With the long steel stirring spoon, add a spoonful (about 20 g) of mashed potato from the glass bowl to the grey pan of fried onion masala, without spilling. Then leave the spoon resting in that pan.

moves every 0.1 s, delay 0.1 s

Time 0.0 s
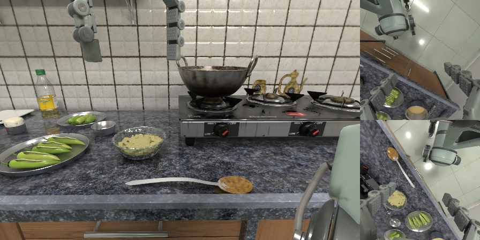C519 R483496315500600500430500428116e564462312 L388496258500600500430500428116e406461178

hold
R500501501500502500500
R500504502501505500500
R499507504502509499500
R498511505503513498500
R497516508505519498500
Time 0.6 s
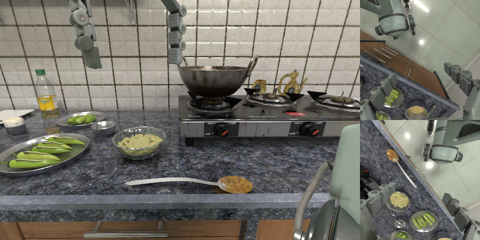C519 R483499316501600502423502436116e564462311 L388496258500600500430500428116e406461178

R496520511506526498500e494498501
R495523514507530497500e489502510
R493527516507532497500e485501511
R493528516508533497500e482502513
R493527517508534496485e480504516
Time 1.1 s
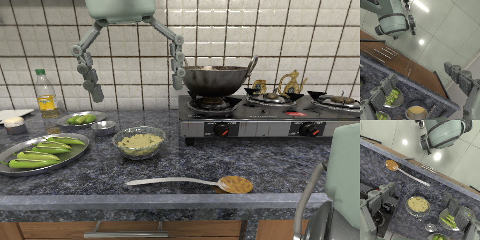C519 R480511323510599511402512485116e559461313 L389496258500600500430500428116e406461178

R493527517508534497500e478506516
R493527516508534497470e478509519
R494527515508534497500e478509518
R494527515508533497460e478508516
R495526514508533497464e479511517
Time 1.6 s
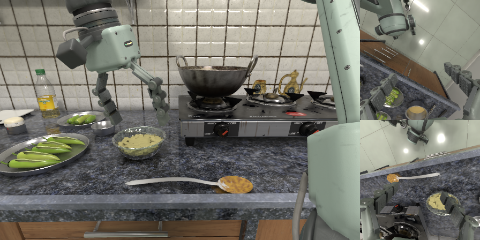C519 R476526332526595514415516550101e547464322 L388496258500600500430500428116e406461178

R496525513508533497462e481512516
R498525511508534497500e483512514
R500525509508534497476e486514514
R501523507508533498500e489513512
R503521505507531498500e493514513
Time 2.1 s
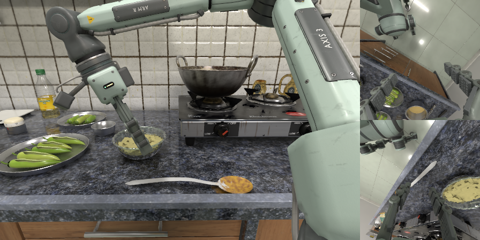C519 R475540338539592507463509592046e536471331 L388496258500600500430500428116e406461178

R504517503506526498500e495510510
R504513502505521498500e497505504
R503509500503515499500
R502506500502510499500
R501503500502505499500
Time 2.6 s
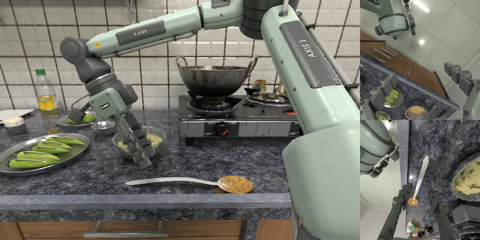C519 R477548340544590498503501600041e533475334 L388496258500600500430500428116e406461178

hold
R500500500500500500500
hold
hold
R502503500
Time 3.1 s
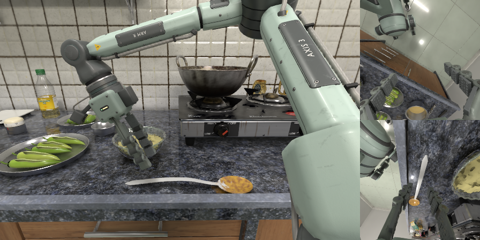C519 R477548340544590497506500600041e533475334 L388496258500600500430500428116e406461178

R505509499500500500496
R509518499
R512526499500500500493
R513527499
R511523499500500501490
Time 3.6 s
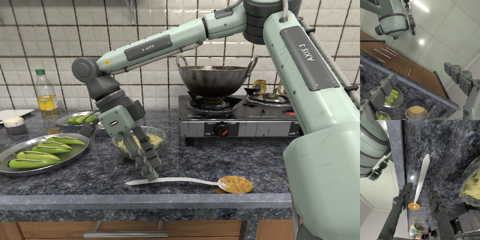C519 R481557339544590497506500600037e535477336 L388496258500600500430500428116e406461178

R508516499
R505510500
R503506500
hold
hold
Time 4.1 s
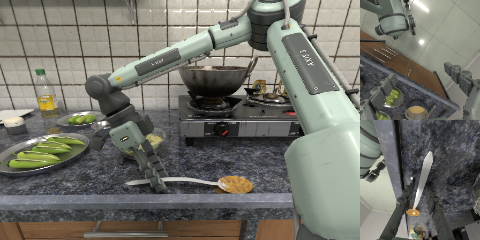C519 R485564339543590497506500600031e538480338 L388496258500600500430500428116e406461178

R500499500500500500469
hold
R500500500
hold
hold
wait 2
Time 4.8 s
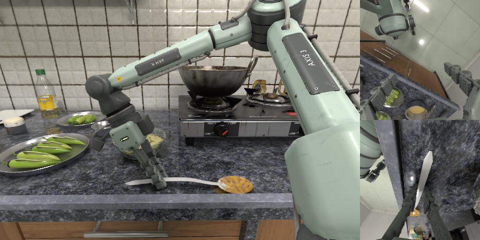C519 R485564339543590497506500600013e538480338 L388496258500600500430500428116e406461178

hold
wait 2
R499494500
R498486500500499502500
R495474496500496505500e512495495
R492465491500493507500e514492493
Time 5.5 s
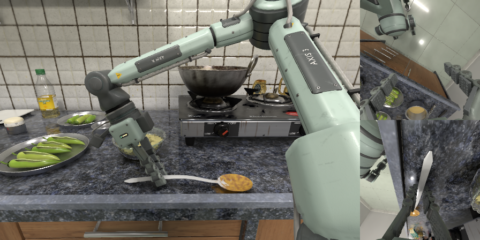C519 R484561339542591498506500600013e540479337 L388496258500600500430500428116e406461178

R488462485500489508500e512490491
R486463481499486508500
R487467480499485508500
R488471480498484508500
R490474481497483507500
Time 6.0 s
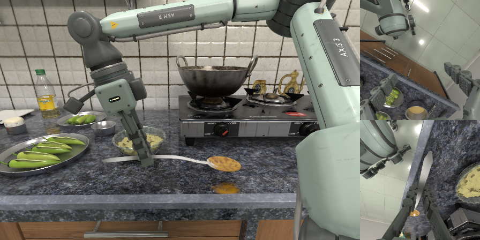C519 R478542331527596505484499599013e546474332 L388496258500600500430500428116e406461178

R492476482497484506500
R494478483497484506500
R495479485497483507500
R495480487496483507500
R496480489496484506500e507506503
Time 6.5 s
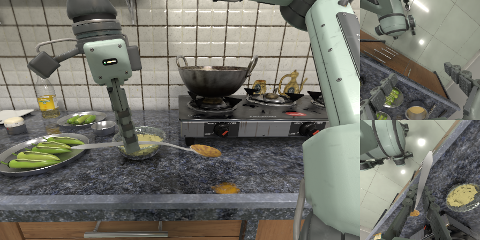C519 R474529321511599506453500588013e551473330 L388496258500600500430500428116e406461178

R497481491496484505500
R498483493495484505500
R498483496495483505500
R498484499494483505500
R496485502494484504500
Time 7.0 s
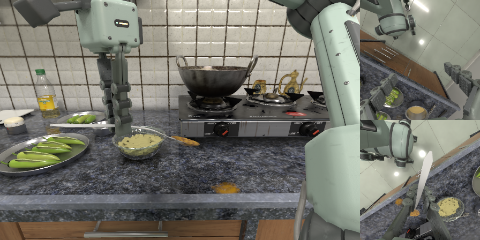C519 R472518316499600499428500569013e555476331 L388496258500600500430500428116e406461178

R495486505494484504500
R493487508494484504500
R491488512493484503500
R485489517493484503500
R479491522493484503500e476505510
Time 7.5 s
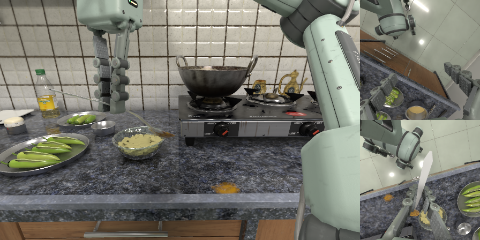C519 R469511320493599485410500543013e553479334 L389496258500600500430500428116e406461178

R473495525493488502500e470505510
R470499524494492502500
R476500517497496502500
R485500510499499501500
R493500505
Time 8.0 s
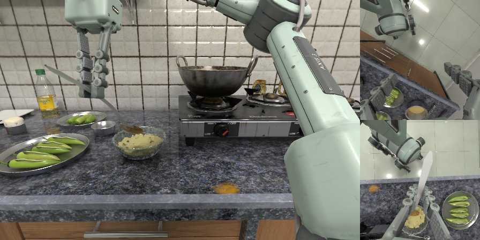C519 R456508332494596471403501524013e539481338 L388497258500600500430500428116e406461178

R498500501501500500500
R500500500
hold
hold
R501503504499500500500
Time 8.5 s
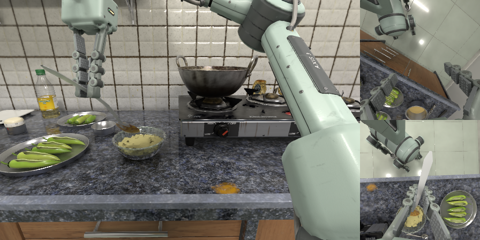C519 R454509333493596472403500524013e537481338 L388496258500600500430500428116e406461178

R503508508497500501500
R504515512497501501500
R504519513498501501500
R503519512
R502517511500500500500
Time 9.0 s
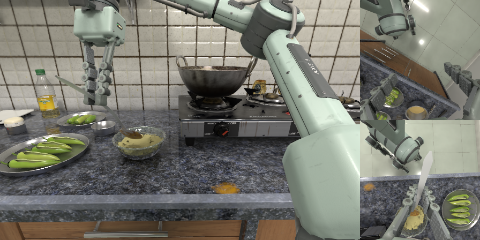C519 R455513337492594468403500524013e539485341 L388496258500600500430500428116e406461178

R502515509501500499500
R502515506502500499500
R501517503505500499500e504506503
R500519501508500498500
R500519501508500498500
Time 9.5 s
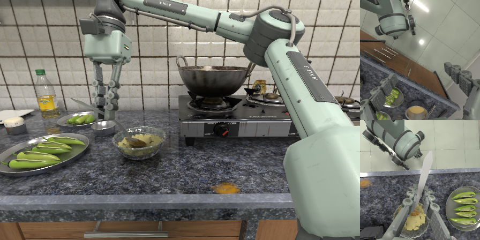C519 R456524342493595471403500524013e541488343 L388496258500600500430500428116e406461178

R501517503508500498500
R501514505508500498500
R501513505508500498500
R501515504508500498500
R501517503510501498500
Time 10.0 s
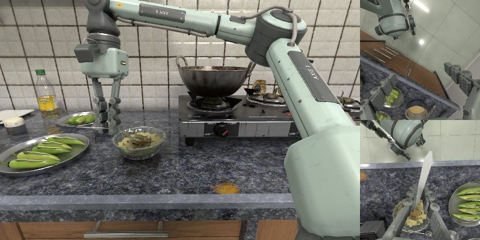C519 R456532343497599488403500524013e542487342 L388497258500600500430500428116e406461178

R500519500512501497500
R500520497514500496500
R499520496515500496500e492495498
R499519497516500496500
R499518497516500496500
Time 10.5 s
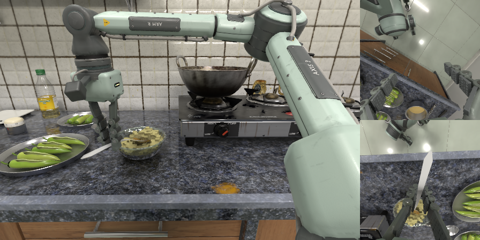C519 R456543343503599512403500524013e540485341 L388496258500600500430500428116e406461178

R499515496516500496500
R499512494516500497500
R499508493515500497500
R498500490513500497500e480493494
R497494487510500497500e481498497
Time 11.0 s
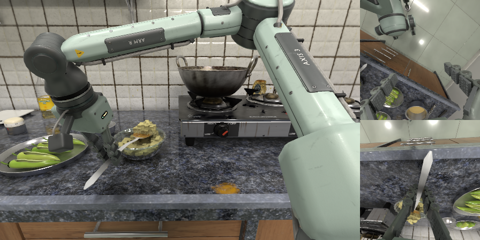C519 R456551340509591541403499524013e531479337 L388497258500600500430500428116e406461178

R497492487507500498500e484504501
R497493490505500498500e487510506
R498495495e493509506
hold
hold
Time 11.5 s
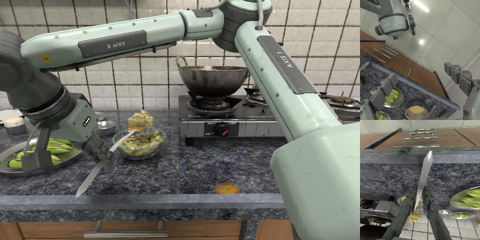C519 R454547335512585552403500524013e523481338 L388496258500600500430500428116e406461178

R500500500501500500500
hold
hold
hold
hold
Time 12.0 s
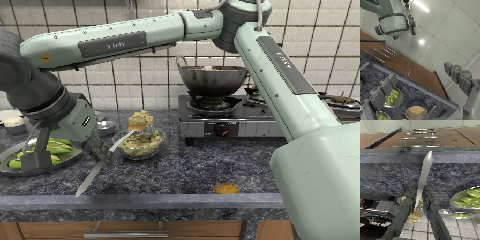C519 R454547335512585552403499524013e523481338 L388496258500600500430500428116e406461178

hold
R500498499500500501500
R500496499499500503500
R500493499496499506500
R499490498494499508500
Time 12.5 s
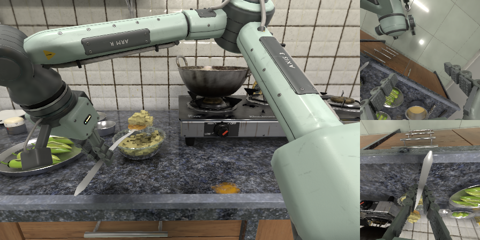C519 R454546334509586550403497524013e525481338 L388496258500600500430500428116e406461178

R499488497493500510500
R498488496493500511500
R498487497493500512500
R498487498492501512500e524512506
R498488498492502512500
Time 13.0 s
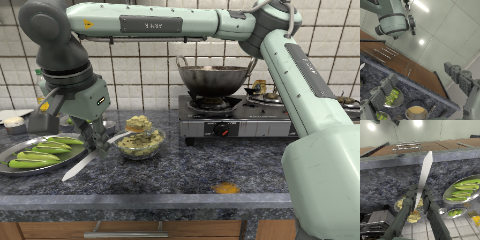C519 R453540333490592537405480525013e537484340 L388496258500600500430500428116e406461178

R498489499492502512500
R498488500492502512500
R499487502492502511500
R500488503493503510500
R501490503494503509500
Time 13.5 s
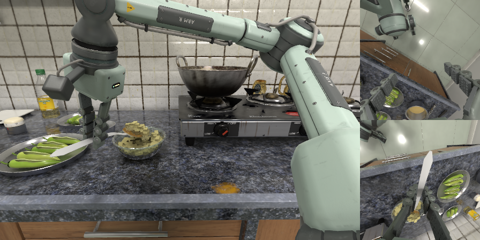C519 R452533333470593522413464533013e550491343 L388496258500600500430500428116e406461178

R501492502496502506500
R501495502498501504500
hold
hold
hold
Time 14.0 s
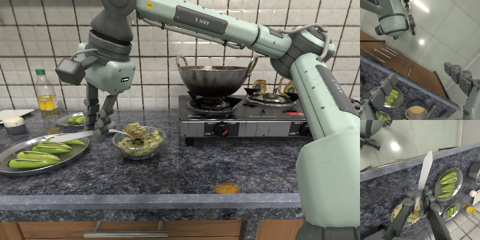C519 R453530334463591518417459538013e556494343 L388496258500600500430500428116e406461178

hold
hold
hold
hold
R500501499501499498500
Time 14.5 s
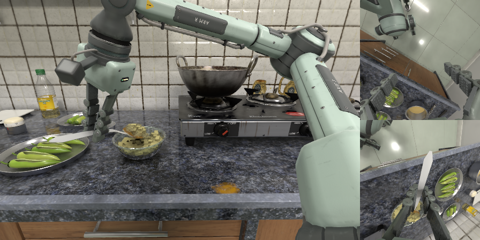C519 R453530334463591518417459538013e556494343 L388496258500600500430500428116e406461178

R500503498503499496500
R499507498505498493500
R500509498507497490500e481491501
R501511498509497488500
R502512499510497487500
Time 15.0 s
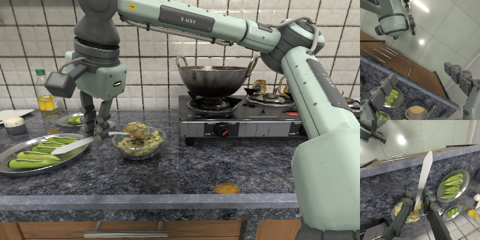C519 R453534333474593524411467532013e551491343 L389496258500600500430500428116e406461178

R502512500510498486500
R502512501509498486500
R502513501509499486500
R502513501510499487500e471492496
R501513501509500488500
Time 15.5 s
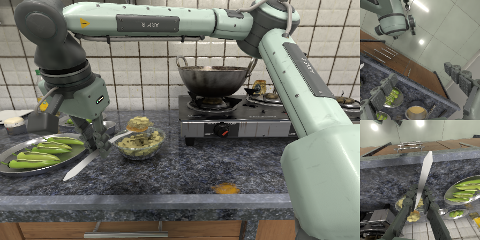C519 R454541333497592540404487525013e536483340 L388497258500600500430500428116e406461178

R501513501508500489500
R501510501506500491500
R500506501503500495500
R500502501501500498500
hold
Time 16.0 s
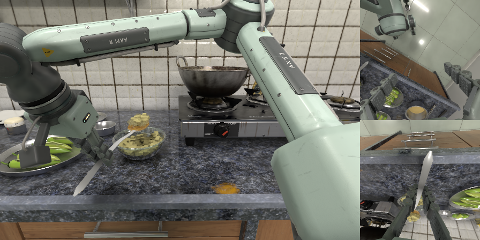C519 R454547334511586549403499524013e524481338 L388497258500600500430500428116e406461178

R500499499501500500500
hold
R500500500
R500499500
R500494500500500499500
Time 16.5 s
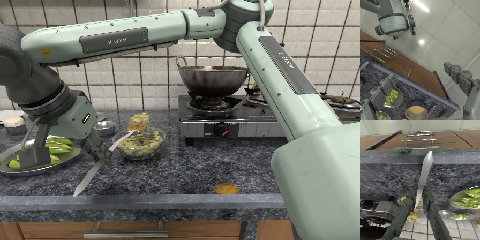C519 R454547334512586550403499524013e524481338 L388497258500600500430500428116e406461178

R500487500
R500477501500501499500
R502468502e505492494
R504460505501501500500e509491494
R507455508501502500500e511489492
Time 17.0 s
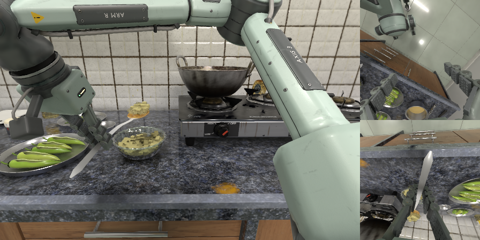C519 R455535334513586549403501525013e526478336 L388496258500600500430500428116e406461178

R510453511501503500500e512489492
R513455514501503499500e515486488
R517459518501504499500e518484486
R520461522501505500500e519487488
R524467526501506500500e521488488
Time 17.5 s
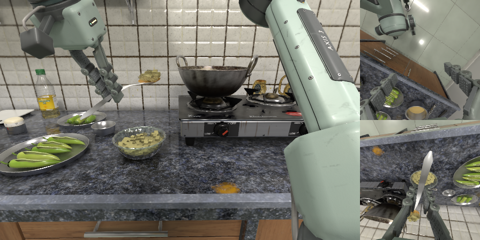C519 R462510342516586548405501531013e534471331 L388496258500600500430500428116e406461178

R528472528501506499500e522491489
R530478530501506499500e523493490
R532483532501506500500e523498494
R534488533501506500500e523501495
R534491532499506500500e522502496
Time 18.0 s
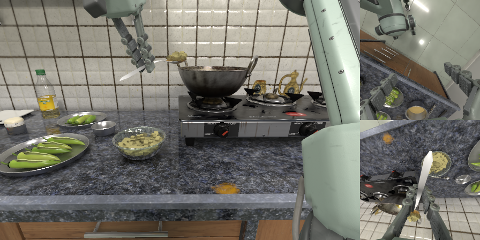C519 R478498359521587546409500541013e546468326 L388497258500600500430500428116e405461178

R531486529493505503500e517503498
R527479525488504506500e511500496
R524477522486502508500e504498496
R522477520486502509500e499495495
R522480520487502511500e499494494
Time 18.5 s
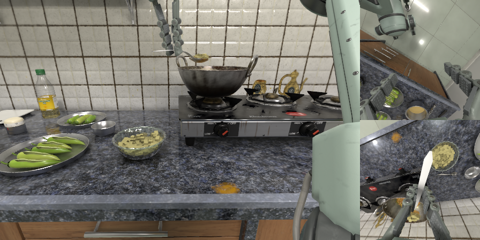C519 R494488373514596525412500547013e554468324 L388496258500600500430500428116e406461178

R523484521489502513500e501495495
R524490520493503515500e511503499
R523496518497505516500
R520503514501507516500
R516508510504508516500
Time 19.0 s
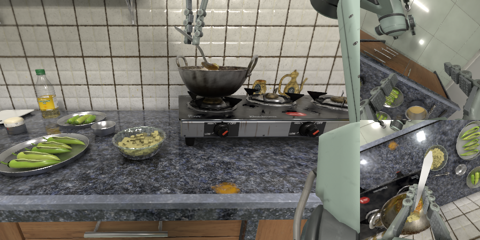C519 R507482384487599510417484554013e558469324 L388496258500600500430500428116e406461178

R512512506506508516500
R509513504507508516500
R506510503507508515500
R504506501507508515500
R503502500507508515500
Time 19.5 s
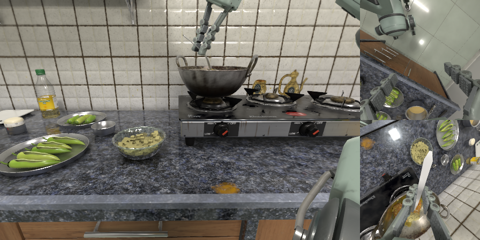C519 R512488387460588525436454561013e581485324 L388496258500600500430500428116e405461178

R503500499506508515500
R502499500505508515500
R501498500506508515500
R501498500506509515500
R501499499506509516500
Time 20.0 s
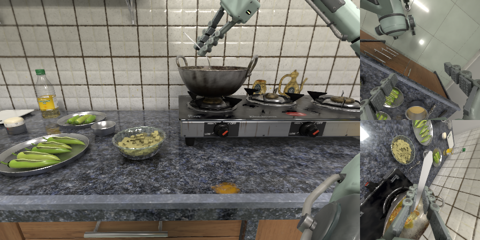C519 R513488387442570543463431563013e593507326 L388496258500600500430500428116e405461178

R501499500506508515500
R501499500505508514500
R501499500504507512500
R500500500504506509500
R500500500503505507500
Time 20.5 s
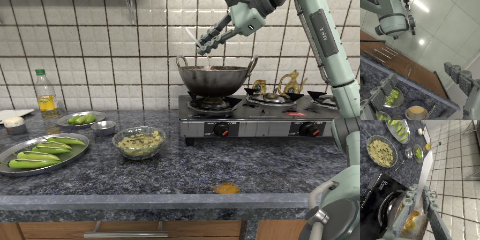C519 R514488387434548558493419559013e590532333 L388496258500600500430500428116e406461178

R501499500502503505500
R501500500501501502500
R500500500
hold
hold
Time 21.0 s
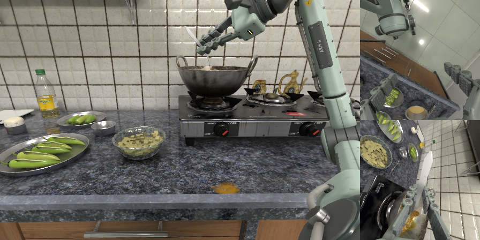C519 R514488387434543562500418557013e587539335 L388496258500600500430500428116e406461178

hold
hold
hold
hold
hold
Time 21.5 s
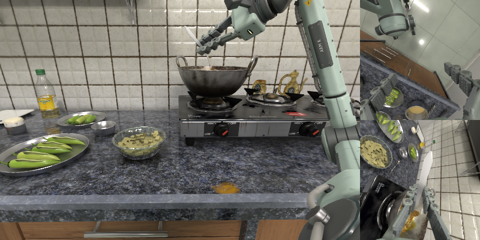C519 R514488387434543562500418557013e588539335 L388496258500600500430500428116e406461178

hold
hold
hold
hold
hold
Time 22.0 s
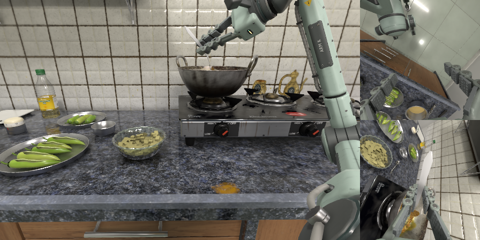C519 R514488387434543562500418557013e588539335 L388496258500600500430500428116e406461178

hold
R500500500500499498500
R500500500499498496500
R499500500497496493500
R499500501496494491500
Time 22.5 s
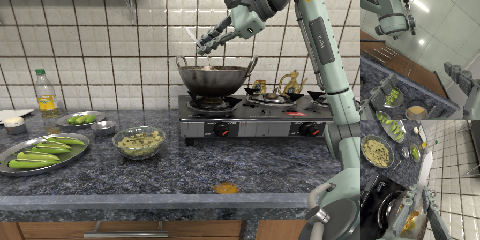C519 R514488387434546559495419558013e589537334 L388496258500600500430500428116e406461178

R499500501495492488500
R498501502495492486500
R498501502495492486500e504452487
R498501502495492486500
R497502503495491486500
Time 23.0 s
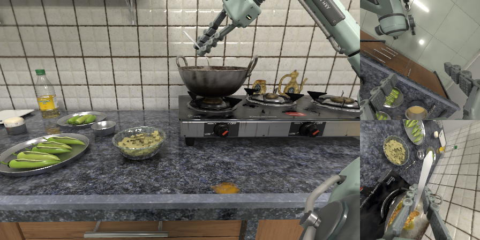C519 R513488388440567543467430564013e594514327 L388496258500600500430500428116e406461178

R496503503495491486500
R496503503495492485500
R496504504495493485500
R495504504495493485500
R495505505495492485500
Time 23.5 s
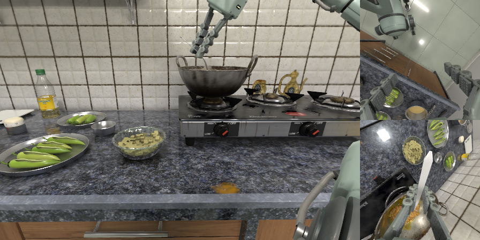C519 R511490390456586526440450563013e586490324 L388496258500600500430500428116e406461178

R495505505494492486500
R496505505494492486500
R496506505494492486500
R496507504494493486500
R496507504493493486500
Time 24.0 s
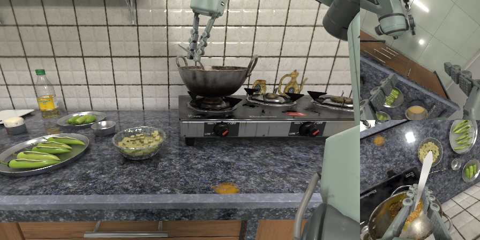C519 R508493392478597509421477556013e567477327 L388496258500600500430500428116e406461178

R497507503493493487500
R498508503494494490500
R500508502495496494500
R501508501497498497500
R501506501499499499500
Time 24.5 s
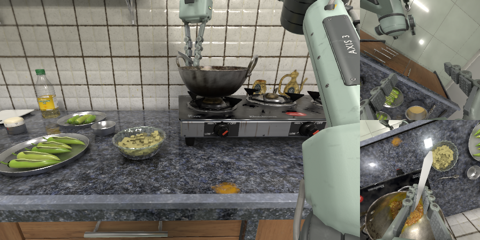C519 R507498393496600496413499549013e550474331 L388496258500600500430500428116e406461178

R501504500
hold
R500500500
R500500500499500500500
R500500500
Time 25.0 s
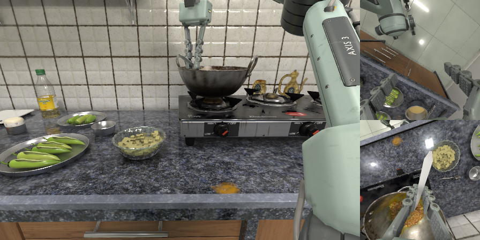C519 R507499394497600495412499548013e550474331 L388496258500600500430500428116e406461178

hold
hold
hold
R500500500500500500533
hold
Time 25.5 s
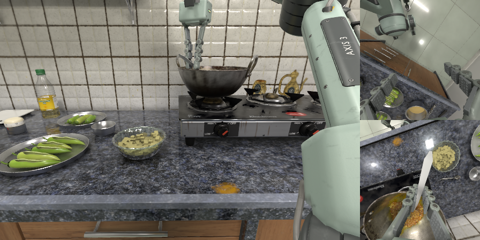C519 R507499394497600495412500548013e550474331 L388496258500600500430500428116e406461178

hold
hold
hold
hold
hold
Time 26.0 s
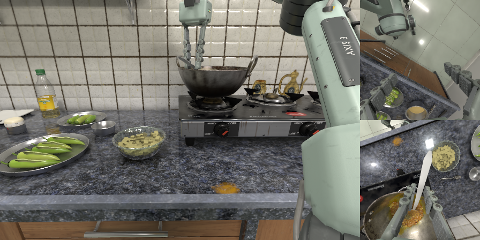C519 R507499394497600495412500548029e550474331 L388496258500600500430500428116e406461178

hold
hold
hold
R500498500501500500500
R500493500503500499500
R501485499507500497500
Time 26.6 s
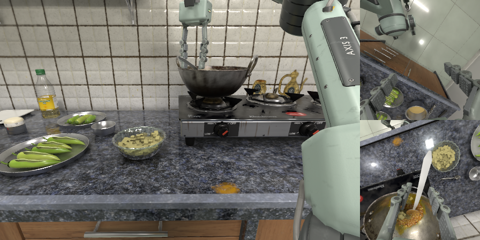C519 R507499394497600495412499548046e550474331 L388496258500600500430500428116e406461178

R503476496512501495500
R507471492515501494500
R511470487516500493500
R513473483516500493500
R516476479516501494500e529492477
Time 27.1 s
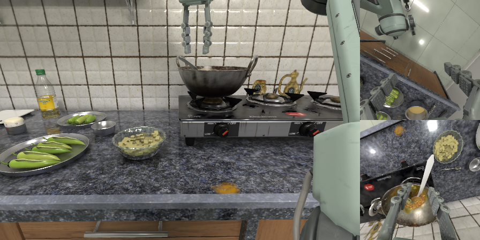C519 R510486390506598518412497548046e555467323 L388496258500600500430500428116e406461178

R516482480514501495500
R512489484509500496500
R507495491504500497500
R503498496
R501500499500500500500
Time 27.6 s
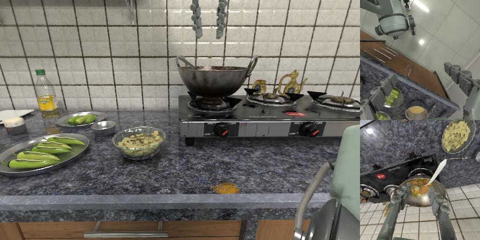C519 R517478381515591539412494548046e567465313 L388496258500600500430500428116e406461178

hold
hold
hold
hold
hold
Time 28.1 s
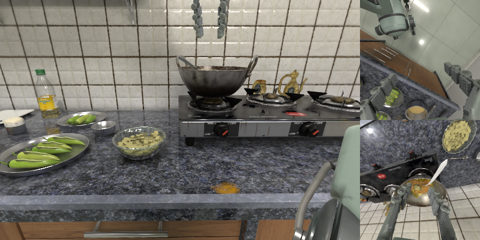C519 R517478381515591539412494548046e567465313 L388496258500600500430500428116e406461178

hold
hold
hold
hold
hold
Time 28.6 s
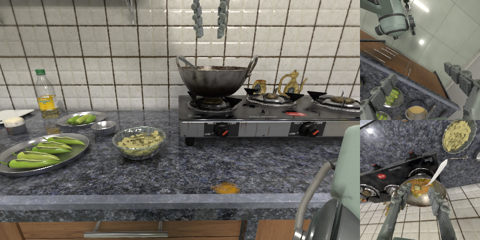C519 R517478381515591539412494548046e567465313 L388496258500600500430500428116e406461178

done
